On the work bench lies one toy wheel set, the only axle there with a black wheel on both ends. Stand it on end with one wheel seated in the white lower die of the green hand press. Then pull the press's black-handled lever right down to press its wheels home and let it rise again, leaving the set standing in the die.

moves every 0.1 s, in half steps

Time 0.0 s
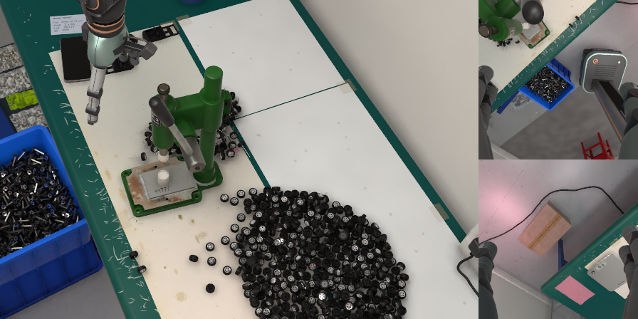C556 R466776253500600500533500594126t500425646i512574647m488574647e395744277 L469746447500600500467500406126t500575645i512426647m488426647e399687484

R496498499 L494498501
L493500499
L490510500503500500500
L485526503507500501500
L479542504512502501500
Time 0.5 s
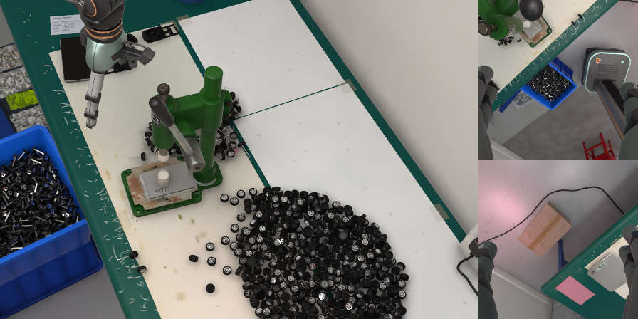C556 R466776253500600500533500594126t500425646i512574647m488574647e395744277 L468749447500600502467502406126t500575645i512426647m488426647e399691485

L476554502514502501500
L473560499516502499500
Re501496498 L474562495518500496500e505574504
Re501496498 L476558489517498491500e503578500
Re503496500 L478552486517496488500e501582496
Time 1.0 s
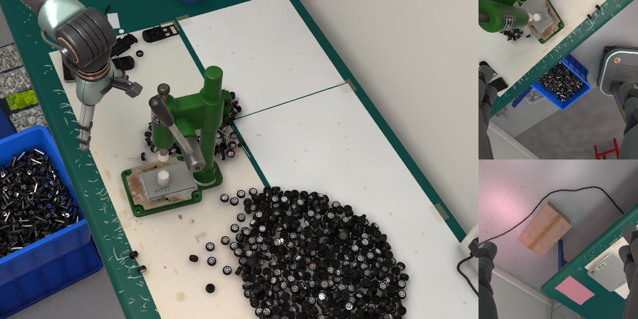C556 R466776253500600500533500594126t500425646i512574647m488574647e395744277 L463766446503598518467518407126t500575645i512426647m488426647e400708486

L481540482513496487500
L485530483510496487500
L488518486507496488500
L491512488505496491500
hold
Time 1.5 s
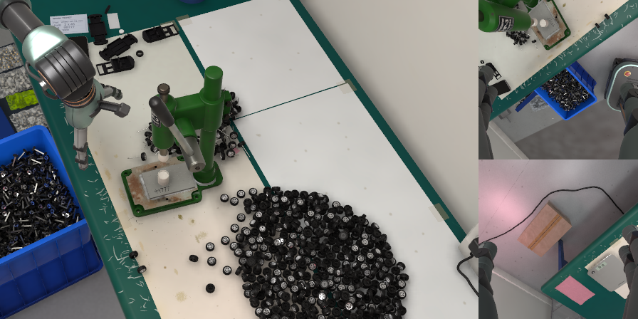C556 R466776253500600500533500594126t500425646i512574647m488574647e395744277 L462772442511596525473527408126t500575645i512426647m488426647e400724484

hold
hold
hold
L502520497497508500500t500496500i500504500m500504500
L511546489492516504500t500488500i500512500m500512500
L519576482488526506500t500488500i500512500m500512500
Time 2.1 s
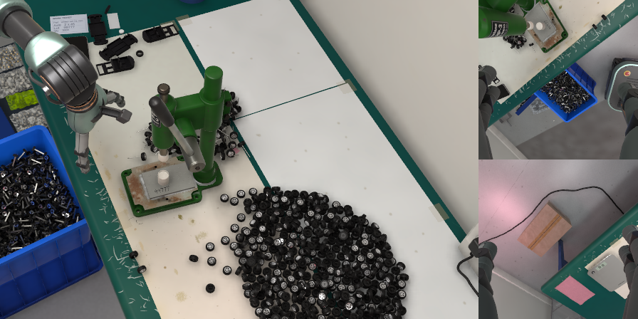C556 R466776253500600500533500594126t500425646i512574647m488574647e395744277 L463775441512597523470526408126t500573646i512429647m488429647e399731482

L527592478485532506500t500490500i500511500m500511500
L527600475488534506500t500493500i500511500m500511500
L526602470489534504500t500494500i500511500m500511500
L523598467492534504500t500495500i500511500m500511500
L523602464494534505500t500494500i500511500m500511500
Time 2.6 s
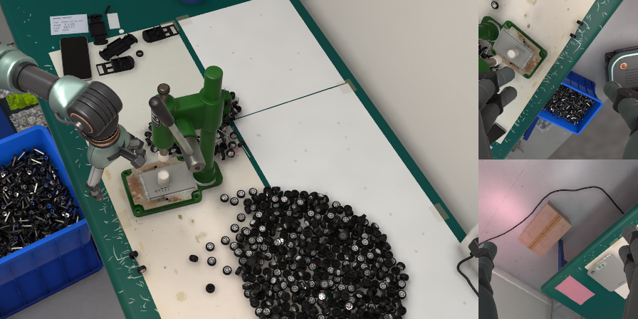C556 R466776253500600500533500594126t500425646i512574647m488574647e395744277 L471803434510599508441512420091t500557646i512449647m488449647e396759467

L524600466495534506500t500493500i500511500m500511500
L526598467497536508500t500492500i500511500m500511500
L526598470497536508500t500491500i500512500m500512500
L528594474495536509500t500491500i500512500m500512500
L522568484497528508500t500491500i500512500m500512500
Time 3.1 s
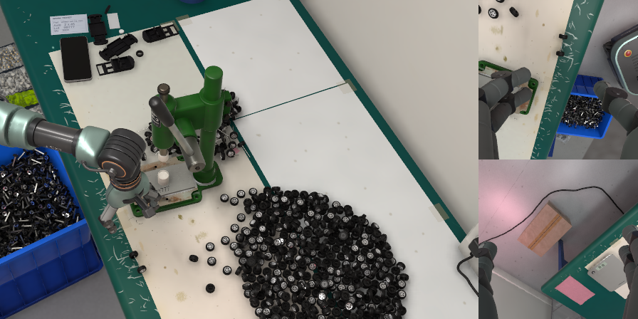C556 R466776253500600500533500594126t500425646i512574647m488574647e395744277 L478829426503600502419503441063t500545646i512466647m488466647e399773445

L515542491498520506500t500491500i500512500m500512500
L504516498t500489500i500506500m500506500
L500504500t500488500i500505500m500505500
Lt500487500
Lt500497499i500504499m500504499
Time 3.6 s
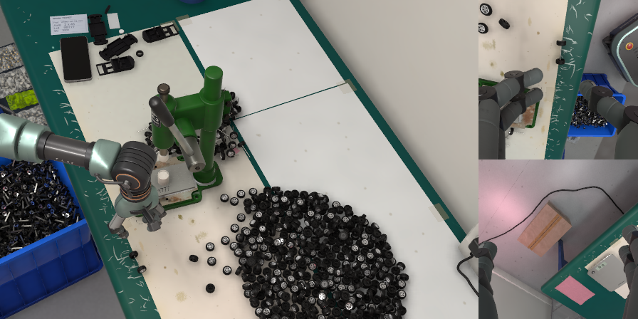C556 R466776253500600500533500594126t500425646i512574647m488574647e395744277 L480835425500600500414500449035t500529646i512477647m488477647e402774440

Lt500491497i500509498m500509498
Lt500496499i500503499m500503499
L496496499t500489497i500505498m500505498
L496494499t500500501i500496501m500496501
hold
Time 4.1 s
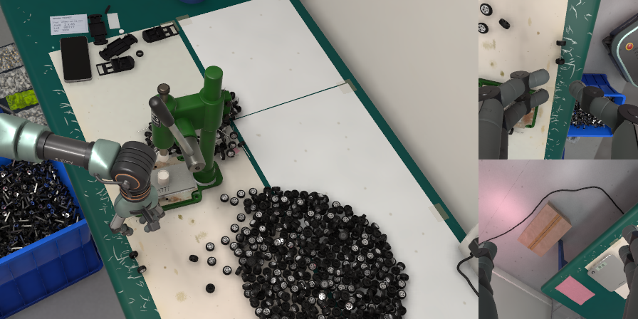C556 R466776253500600500533500594126t500425646i512574647m488574647e395744277 L480835425500600500414500449020t500520644i512483645m488483645e401774441

hold
hold
R498502499 L497502500
R498514499e503510500 L497512500e504514498
R496530499e501528498 L497528500e504532498
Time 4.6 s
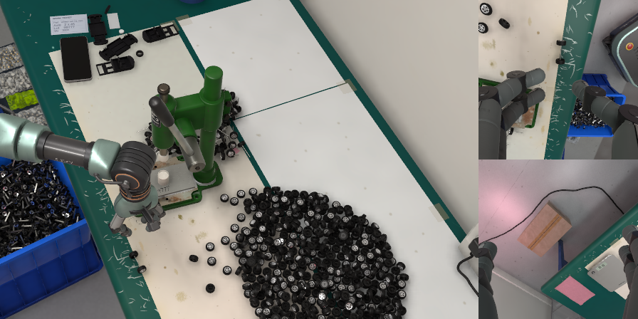C556 R466777253500600500533500594126t500425646i512574647m488574647e395745277 L480836425500600500414500449027t500523645i512479647m488479647e401775441

R496546499e500544500 L497544500e505544496
R497554500e500546500 L498554499e505546494
R497552500e500544500 L498552499e503546492
R497542500e501540498 L498542499e504542495
R496538499e501538498 L497538500e504542498
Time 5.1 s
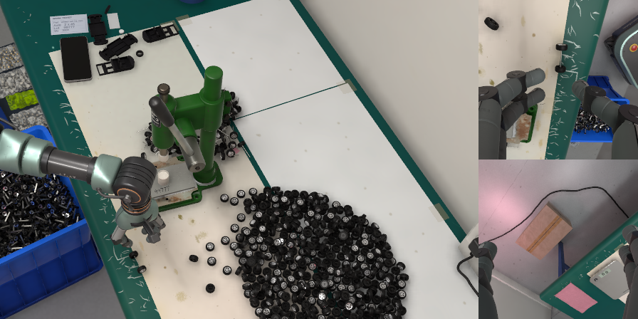C556 R466790253500600500533500594126t500425646i512574647m488574647e395757278 L480848425500600500414500449028t500523645i512478647m488478647e401786440

R496538499e503538500 L497538500e504542498
R496542499e501540498 L497540500e504542498
R497538500e503538500 L498536499e504542498
R497530500e504536498 L498528499e504542501
L498514499
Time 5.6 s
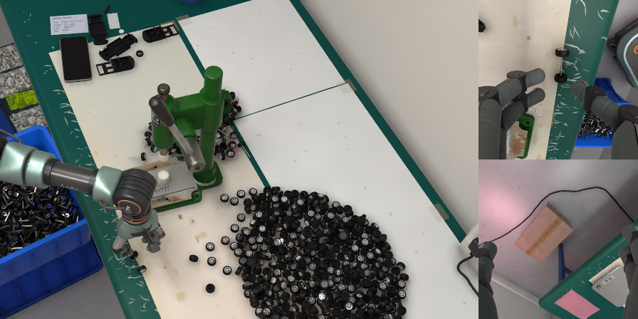C556 R466800253500600500533500594126t500425646i512574647m488574647e395768277 L480858425500600500414500449028t500523645i512478647m488478647e401798440

hold
hold
hold
hold
L496514499499500502500t500497500i500503500m500503500
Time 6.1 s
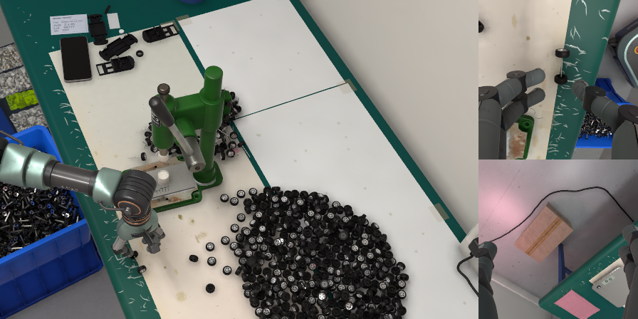C556 R466801253500600500533500594126t500425646i512574647m488574647e395769277 L480859425500600500414500449028t500523645i512478647m488478647e402798441

L496532499t500497499i500503499m500503499
L496548499t500490497i500508498m500508498
L497552498t500498500i500502500m500502500
L497548498t500492498i500506499m500506499
L497538498t500503502i500498501m500498501
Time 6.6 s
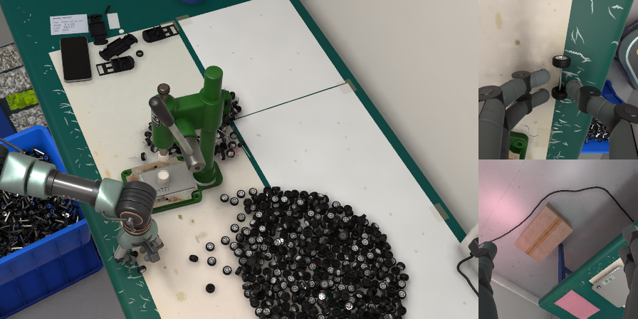C556 R466801253500600500533500594126t500425646i512574647m488574647e395769277 L480871425499600500414499449016t500517644i512484646m488484646e402800437

L497526500
L497514500
L497506500
hold
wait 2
Lt500495500i500504500m500504500
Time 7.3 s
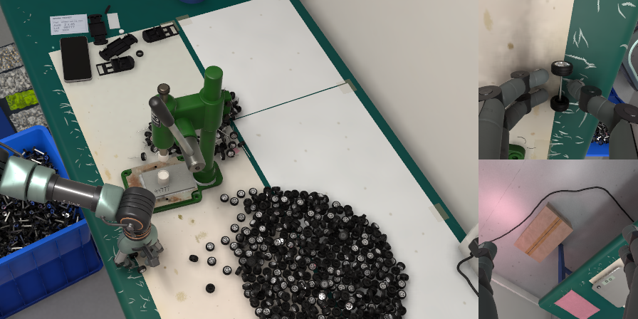C556 R466801253500600500533500594126t500425646i512574647m488574647e395769277 L479875425499600500414499449020t500519646i512482646m488482646e402800435

hold
Lt500495500i500505500m500505500
Lt500495500i500505500m500505500
Lt500499500i500500501m500500501
Lt500497499i500501500m500501500
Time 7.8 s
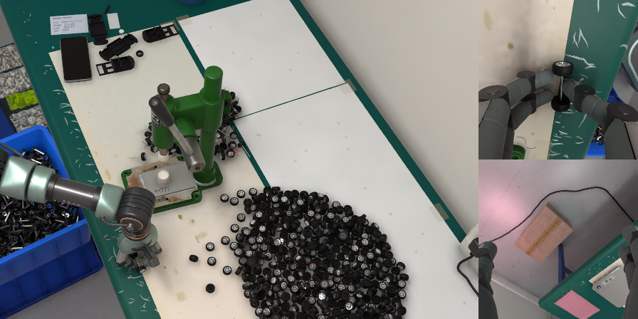C556 R466801253500600500533500594126t500425646i512574647m488574647e395769277 L479875425499600500414499449008t500513646i512487647m488487647e402800435

Li500501499m500501499
Lt500497499i500503499m500503499
hold
hold
L497494500i500501500
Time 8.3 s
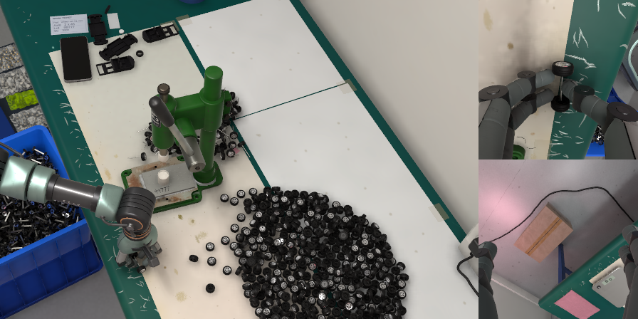C556 R466801253500600500533500594126t500425646i512574647m488574647e395769277 L479875425499600500414499449007t500512645i512488647m488488647e402800435

L497488500
L497478500
L498466499
L498462499
L497464500
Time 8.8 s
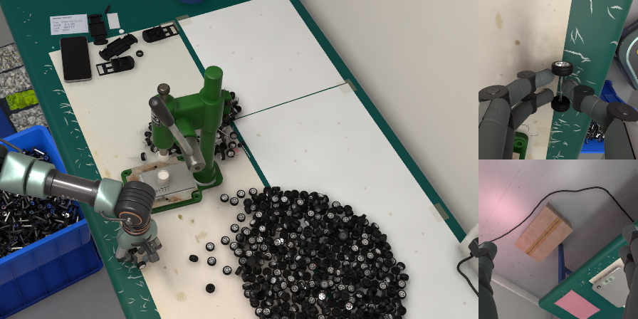C556 R466801253500600500533500594126t500425646i512574647m488574647e395769277 L479868425500600500414500449007t500512645i512488647m488488647e401800437

L497474500
hold
L498494499
hold
hold
L507496508495496491500
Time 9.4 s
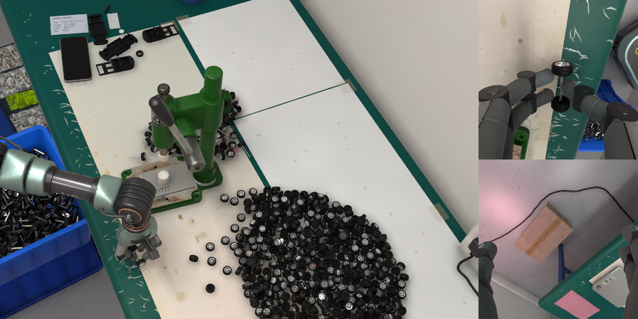C556 R466801253500600500533500594126t500425646i512574647m488574647e395769277 L480866425500600499414500449007t500512645i512488647m488488647e401799438

L515494517489492481500
L521494529484486472500
L524496534481482465500
L525498537478480463500
L520498533477482462500
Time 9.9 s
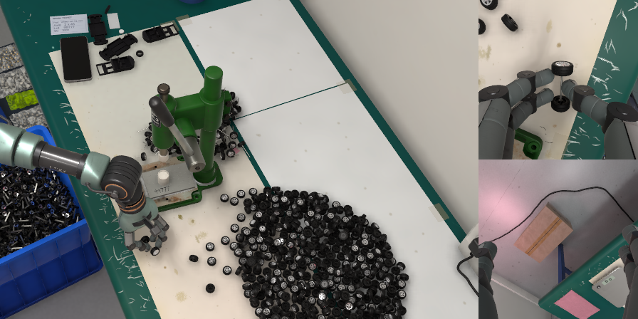C556 R466801253500600500533500594126t500425646i512574647m488574647e395769277 L487865432528595486424513436007t500512645i512488647m488488647e394796452

L516500535477480462500
L510500536477480462500
L505498536477480464500
L500496536477478464500
L497494536478478463500
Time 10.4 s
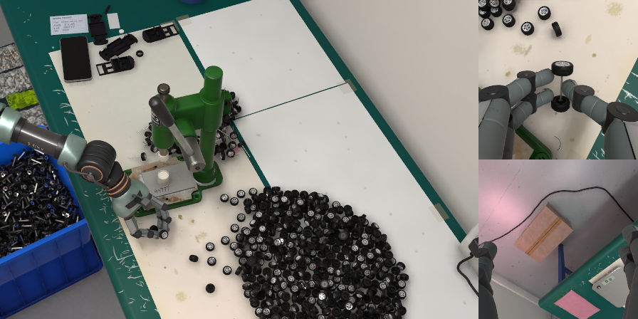C556 R466801253500600500533500594126t500425646i512574647m488574647e395769277 L489865440556579477441519422007t500512645i512488647m488488647e382791465

L492490537478476463500
L488486541480474464500
L486484545481472465500
L482482549483470464500
L479478550483468464500
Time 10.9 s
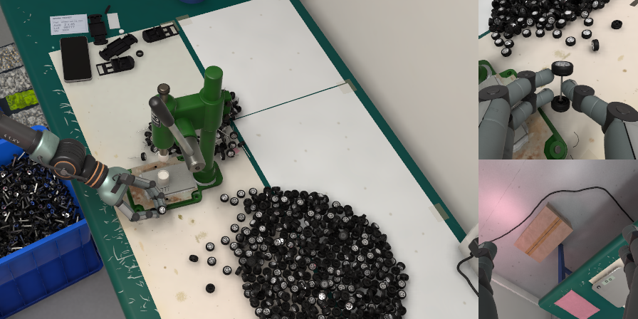C556 R466801253500600500533500594126t500425646i512574647m488574647e395768277 L487861453585550483471518406007t500512645i512488647m488488647e372788470

L476476547483468466500
L475478549482466468500i500502499m500501500
L474482553484464472500
L476486557486464476500
L482492565488462480500
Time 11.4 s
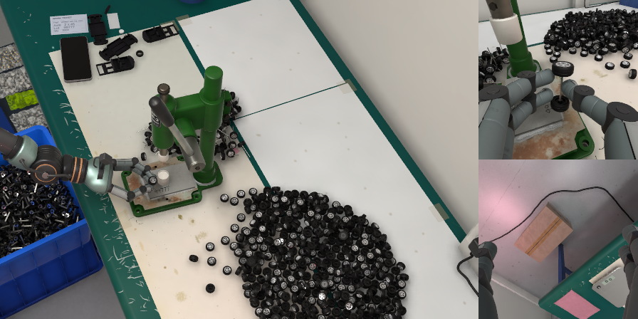C556 R466801253500600500533500594126t500425646i512574647m488574647e395768277 L481857468596527506504507400007t500512645i512488646m488487647e364789469

L494496566488462483500
L518498552491472488500
L541496532496486495500
L542498518
L529498508
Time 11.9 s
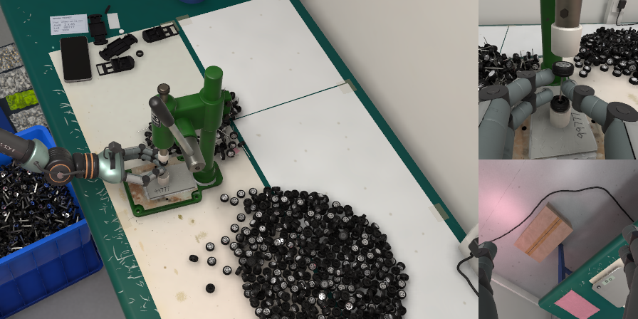C556 R466801253500600500533500594126t500425646i512574647m488574647e395768277 L488857479595521521521501402007t500512645i512488646m488487647e370793464

L512498501
L503496500
hold
hold
L498500499497500500500
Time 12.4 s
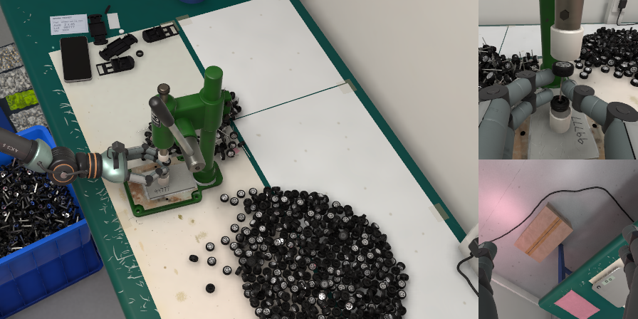C556 R466801253500600500533500594126t500425646i512574647m488574647e395769277 L489857479595521521521501402007t500512645i512488646m488487647e371794463

L498502496492498501500
L498504496
L497504498
L500504500
L502500501501500498500
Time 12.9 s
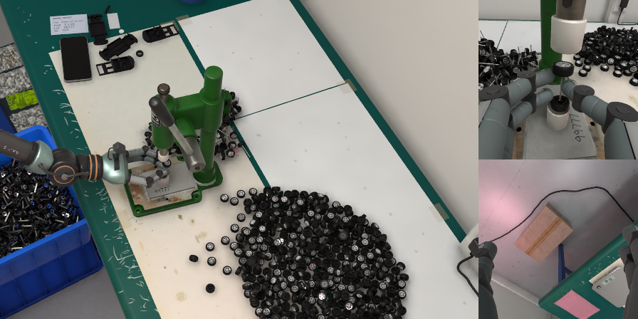C556 R466801253500600500533500594126t500425646i512574647m488574647e395768277 L489858478595523521522498402007t500512645i512488646m488487647e372795462

L499500502504500488500
L494502501506500476500
L491506498507500472500
L491504495505500474500
L494502495504500482500
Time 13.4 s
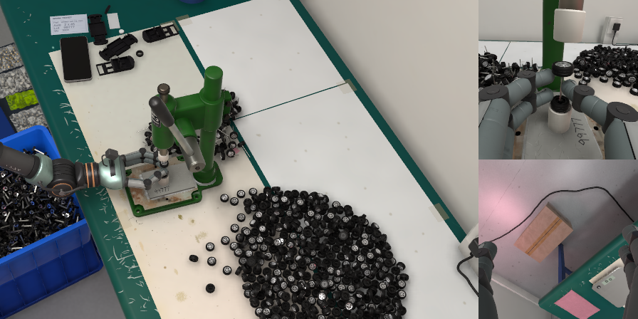C556 R466801253500600500533500594126t500425646i512574647m488574647e395768277 L488859478598503522522498402007t500512645i512488646m488488647e377800454

hold
hold
hold
Li500501500
Lt500499500m500501500
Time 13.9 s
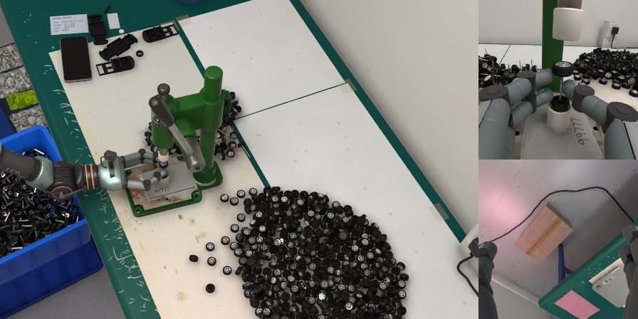C556 R466801253500600500533500594126t500425646i512574647m488574647e395769277 L488859478598502522522498402007t500512645i512488647m488488647e378801452

Lt500501500i500499500m500499500
Lt500502500i500498500m500498500
Lt500504500i500496500m500496500
L497496498t500505500i500495500m500495500
Lt500506500i500495500m500495500
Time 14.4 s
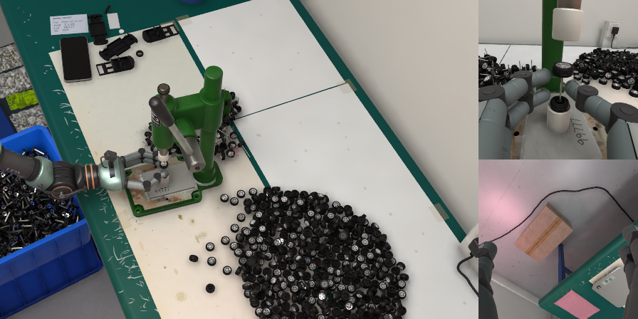C556 R466801253500600500533500594126t500425646i512574647m488574647e395769277 L488859478598502522522498402016t500517645i512484647m488483647e378801452

hold
hold
hold
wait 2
L482496496t500508500i500492500m500492500
L463492492t500514500i500486500m500486500
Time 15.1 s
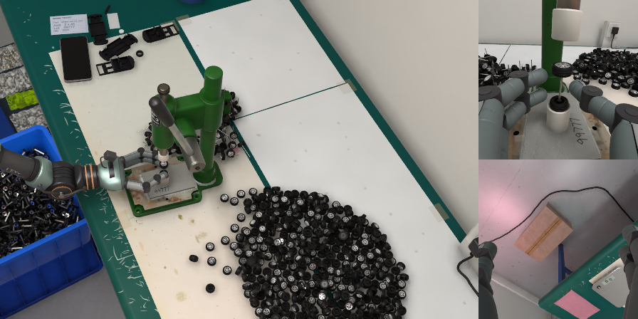C556 R466801253500600500533500594126t500425646i512574647m488574647e395768277 L488859478598502522522498402025t500521645i512480647m488480647e377801453

L444478487501504496500
R496498499 L435458482505506491500
L439432480509512482500
L449410478510516475500
L461398475511520470500
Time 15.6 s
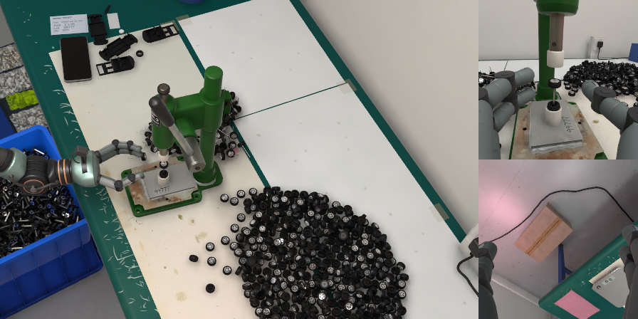C556 R466801253500600500533500594126t500425646i512574647m488574647e395768277 L473847474599490514514501401049t500534645i512467647m488467647e361795462

L470392474512520469500
L477388472512522469500
L483390469512522471500
L492388468511524473500
L500388467509524472500
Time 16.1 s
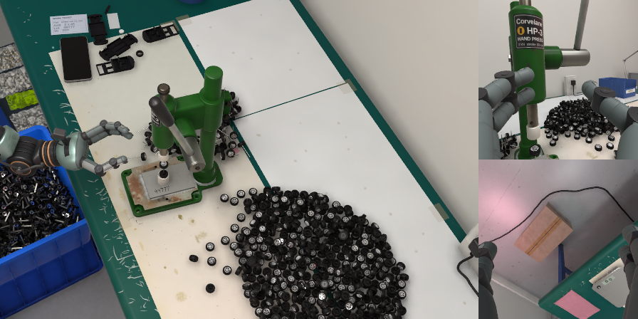C556 R466801253500600500533500594126t500425646i512574647m488574647e395768277 L468819466594466494497509400049t500534645i512467647m488467647e358781475

L506388467508524473500
L511390466508522473500
L520392468507522475500
L528392471506522476500
L538392474506522479500
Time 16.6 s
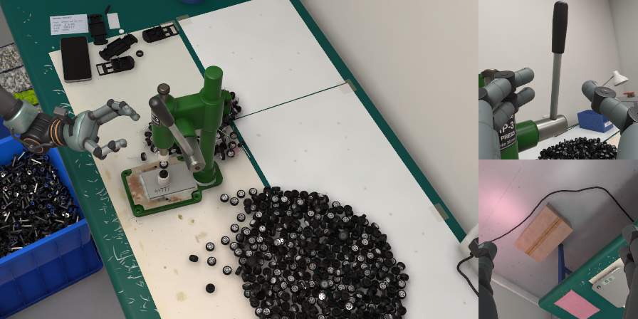C556 R466801253500600500533500594126t500425646i512574647m488574647e395768277 L472793458582449475481517403049t500534645i512467647m488467647e370765486

L544402479505520484500
L544420486503516490500
L535444494499510494500
L516470499500504497500
hold
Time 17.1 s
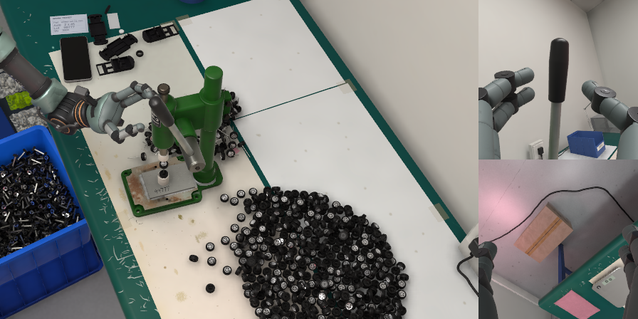C556 R466801253500600500533500594126t500425646i512574647m488574647e395769277 L482774454573443462469522407050t500534645i512467647m488467647e384752489

hold
hold
hold
hold
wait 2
L494496498
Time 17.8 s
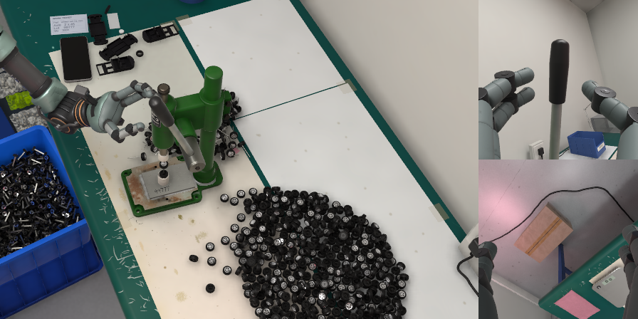C556 R466801253500600500533500594126t500425646i512574647m488574647e395768277 L483773454572442462469523408050t500534645i512467647m488467647e384751489

hold
hold
hold
L512484491t500492500i500509500m500509500
L529472482t500488500i500512500m500513500
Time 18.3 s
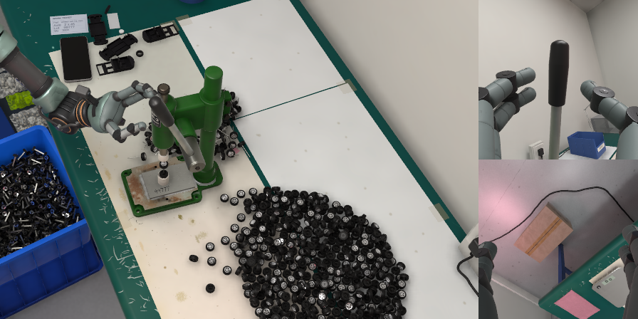C556 R466801253500600500533500594126t500425646i512574647m488574647e395768277 L484772453572442462469523408042t500530646i512471647m488471647e385751489

L544460473t500488500i500512500m500513500
L551454471t500488500i500513500m500514499
L547454468t500491500m500509499
L533464470503500500500t500494498i500505498m500505498
L510484477504500498500t500484493i500512495m500513495
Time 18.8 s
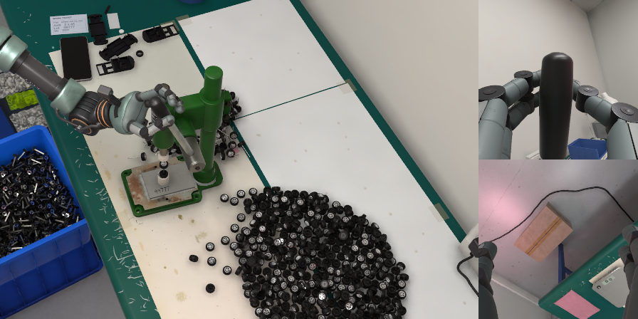C556 R466801253500600500533500594126t500425646i512574647m488574647e395769277 L496763446572442461469524408012t500515645i512486646m488486646e387756487

L485500486505502496500t500478489i500518493m500518493
L473510492505504496500t500503501i500498501m500497501
L470512489508504496500t500501502i500501501m500499501
L461518485515506494500t500495498i500506498m500505498
L452524480520508490500t500487494i500512495m500511496
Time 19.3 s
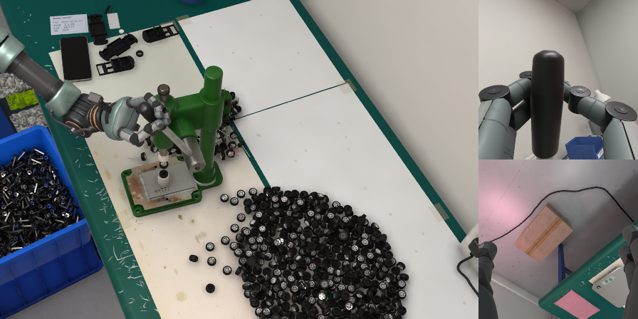C556 R466801253500600500533500594126t500425646i512574647m488574647e395769277 L489767443568443454467533411000t500503640i512493644m488495643e386755487

L449530478527508488500t500489495i500512495
L447534477531508486500t500495499i500506498m500505499
L447538477534508486500t500510506i500493504m500493504
L449544478534506486500i500492504
L455546480532502485500t500509504i500492504
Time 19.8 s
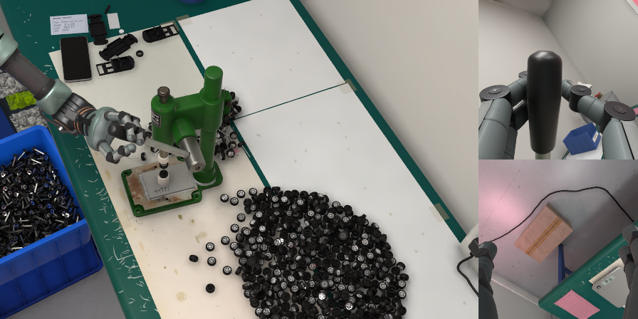C556 R466801253500600500533500594126t500425646i512574647m488574647e395769277 L478777437559450437467557425001t500508644i512489647m488491646e384753488

L459548481534500483500
L462550483535498484500
L467554484535496484500i500501500
L473560486536494483500i500502499m500501499
L476562489536492483500
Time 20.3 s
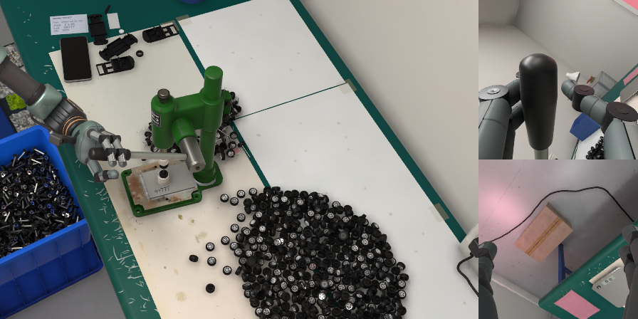C556 R466801253500600500533500594126t500425646i512574647m488574647e395768277 L469793433555465424481583448008t500512646i512486648m488488647e378759488

L482558491536492483500i500503498
L486556492537490485500
L491546493533492487500i500503499m500502500
L494534495526494492500i500502499
L497530498525494494500i500502499m500503499
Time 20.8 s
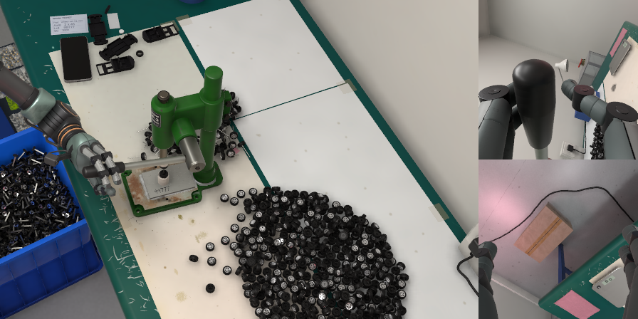C556 R466801253500600500533500594126t500425646i512574647m488574647e395768277 L467806431557481420494596472007t500512646i512489646m488488647e375763486

L497528498523494493500m500503499
L497528498523494493500
L498526499523492493500m500503499
L500522500519494495500
L497520500512496497500i500502500m500506499
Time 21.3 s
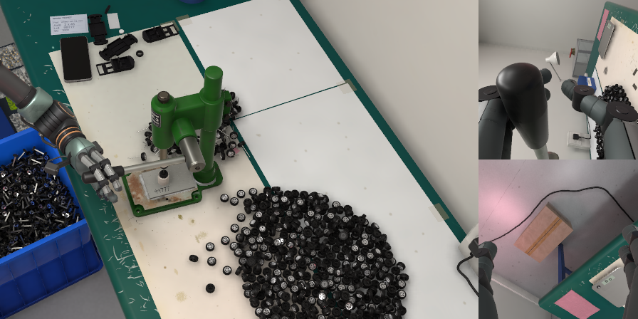C556 R466801253500600500533500594126t500425646i512574647m488574647e395768277 L467812431561492421500599490010t500512646i512485647m488484647e375761487

L497516500507496498500i500505500
Li500509499m500511498
Li500512498m500514497
Li500514497m500515496
L496508499497500500500t500506500i500509497m500511496
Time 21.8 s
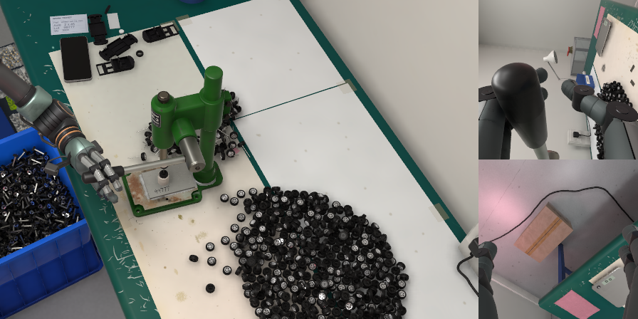C556 R466801253500600500533500594126t500425646i512574647m488574647e395768277 L467813431561494421500600493014t500512646i512481648m488482648e376760488

L496498499489502501500m500510496
L496482499478504506500i500508497
L494460501463508509500m500508497
L498440503453510512500t500501500
L501430506451512515500i500497501m500502499
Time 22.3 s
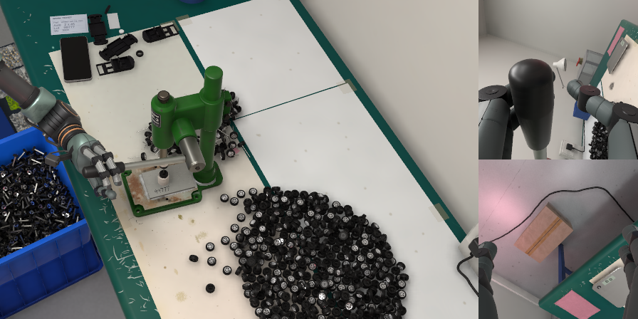C556 R466801253500600500533500594126t500425646i512574647m488574647e395768277 L467804431557479421491594468012t500518646i512489645m488489645e376762487

L504424508452512516500i500495501m500500499
R496498499 L510420510454510517500i500494501m500499500
L519420512454510520500m500498501
L527422514454508520500m500497502
L531426516455506518500m500497501
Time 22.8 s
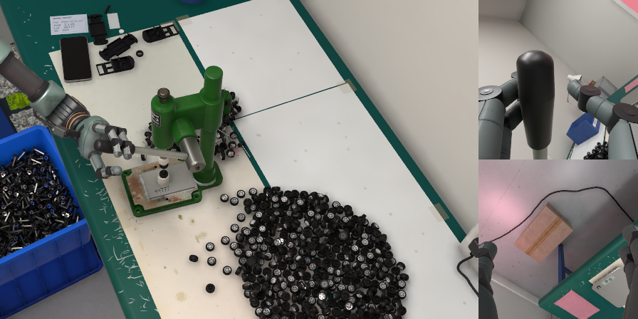C556 R466801253500600500533500594126t500425646i512574647m488574647e395768277 L472785435556459428472572437017t500518646i512483646m488485646e381756488

L535428517456502517500m500497501
L540432521456498517500
L546436523456496517500
L548444522461492515500m500499500
L550452524466490514500
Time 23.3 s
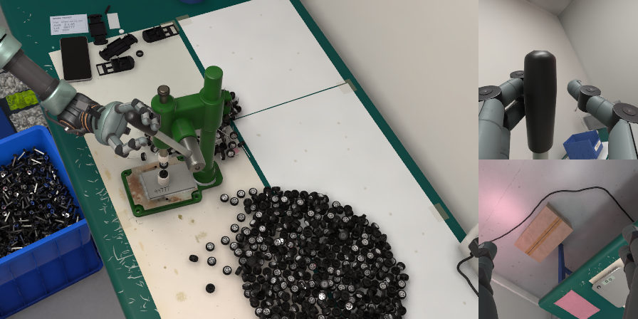C556 R466801253500600500533500594126t500425646i512574647m488574647e395769277 L485770441565445447466541415019t500518646i512482646m488483647e385754488

L548460522470490512500i500501500
L544466519476490512500
L535472514484492508500
L524480511489494504500i500502500
L517484508493496502500
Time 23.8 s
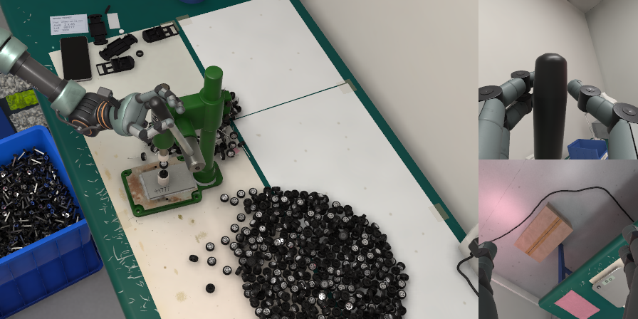C556 R466801253500600500533500594126t500425646i512574647m488574647e395769277 L496763446572442462470523408018t500518646i512483647m488483646e386757487

Li500501500
Li500499500
Li500499500
hold
Lt500504500i500496500m500496500
L493500502t500512500i500488500m500488500
L488502506t500520500i500480500m500480500
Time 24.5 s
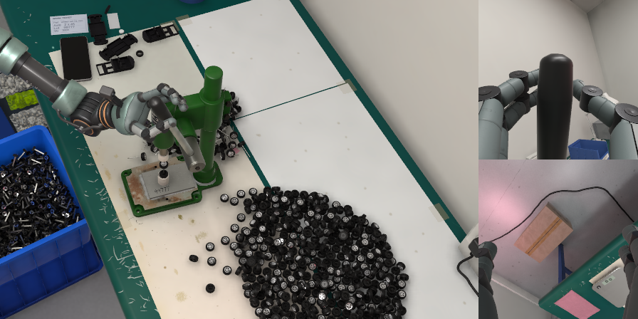C556 R466801253500600500533500594126t500425646i512574647m488574647e395769277 L496762446572442462470523407027t500522646i512479647m488479647e387757487

L483506509
L479510511
L464522517
L452530523
L439540529
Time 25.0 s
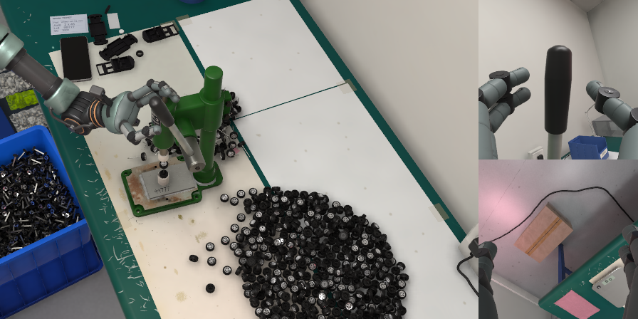C556 R466801253500600500533500594126t500425646i512574647m488574647e395769277 L491767449572442462470523408059t500539646i512462647m488463646e386753488

L434544532
L431546533
L435544531
L446536524
L462524516500500500500
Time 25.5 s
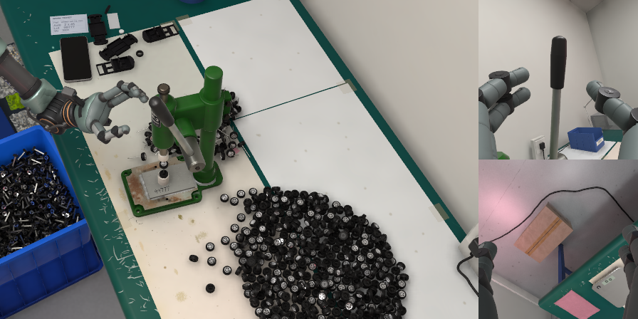C556 R466801253500600500533500594126t500425646i512574647m488574647e395769277 L474780458572442462470523407059t500539646i512462647m488462646e379754489

L479510507
L492500501
hold
hold
hold
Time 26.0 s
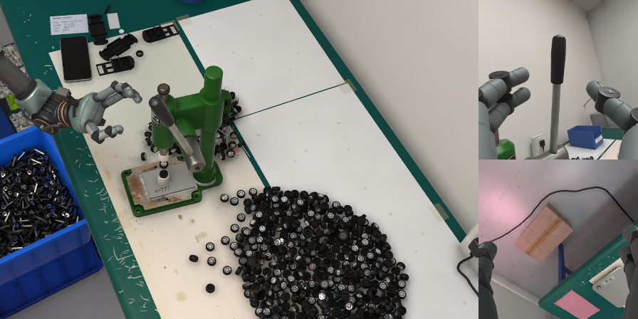C556 R466801253500600500533500594126t500425646i512574647m488574647e395768277 L472782459573443462470523407059t500539646i512462647m488462646e378755489

hold
hold
hold
hold
hold
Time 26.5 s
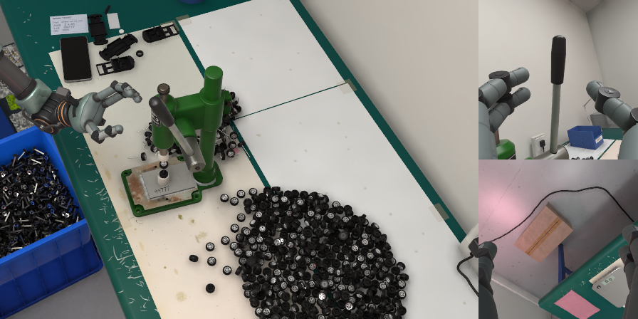C556 R466801253500600500533500594126t500425646i512574647m488574647e395768277 L472782459573443462470523407059t500539646i512462647m488462646e378755489

done
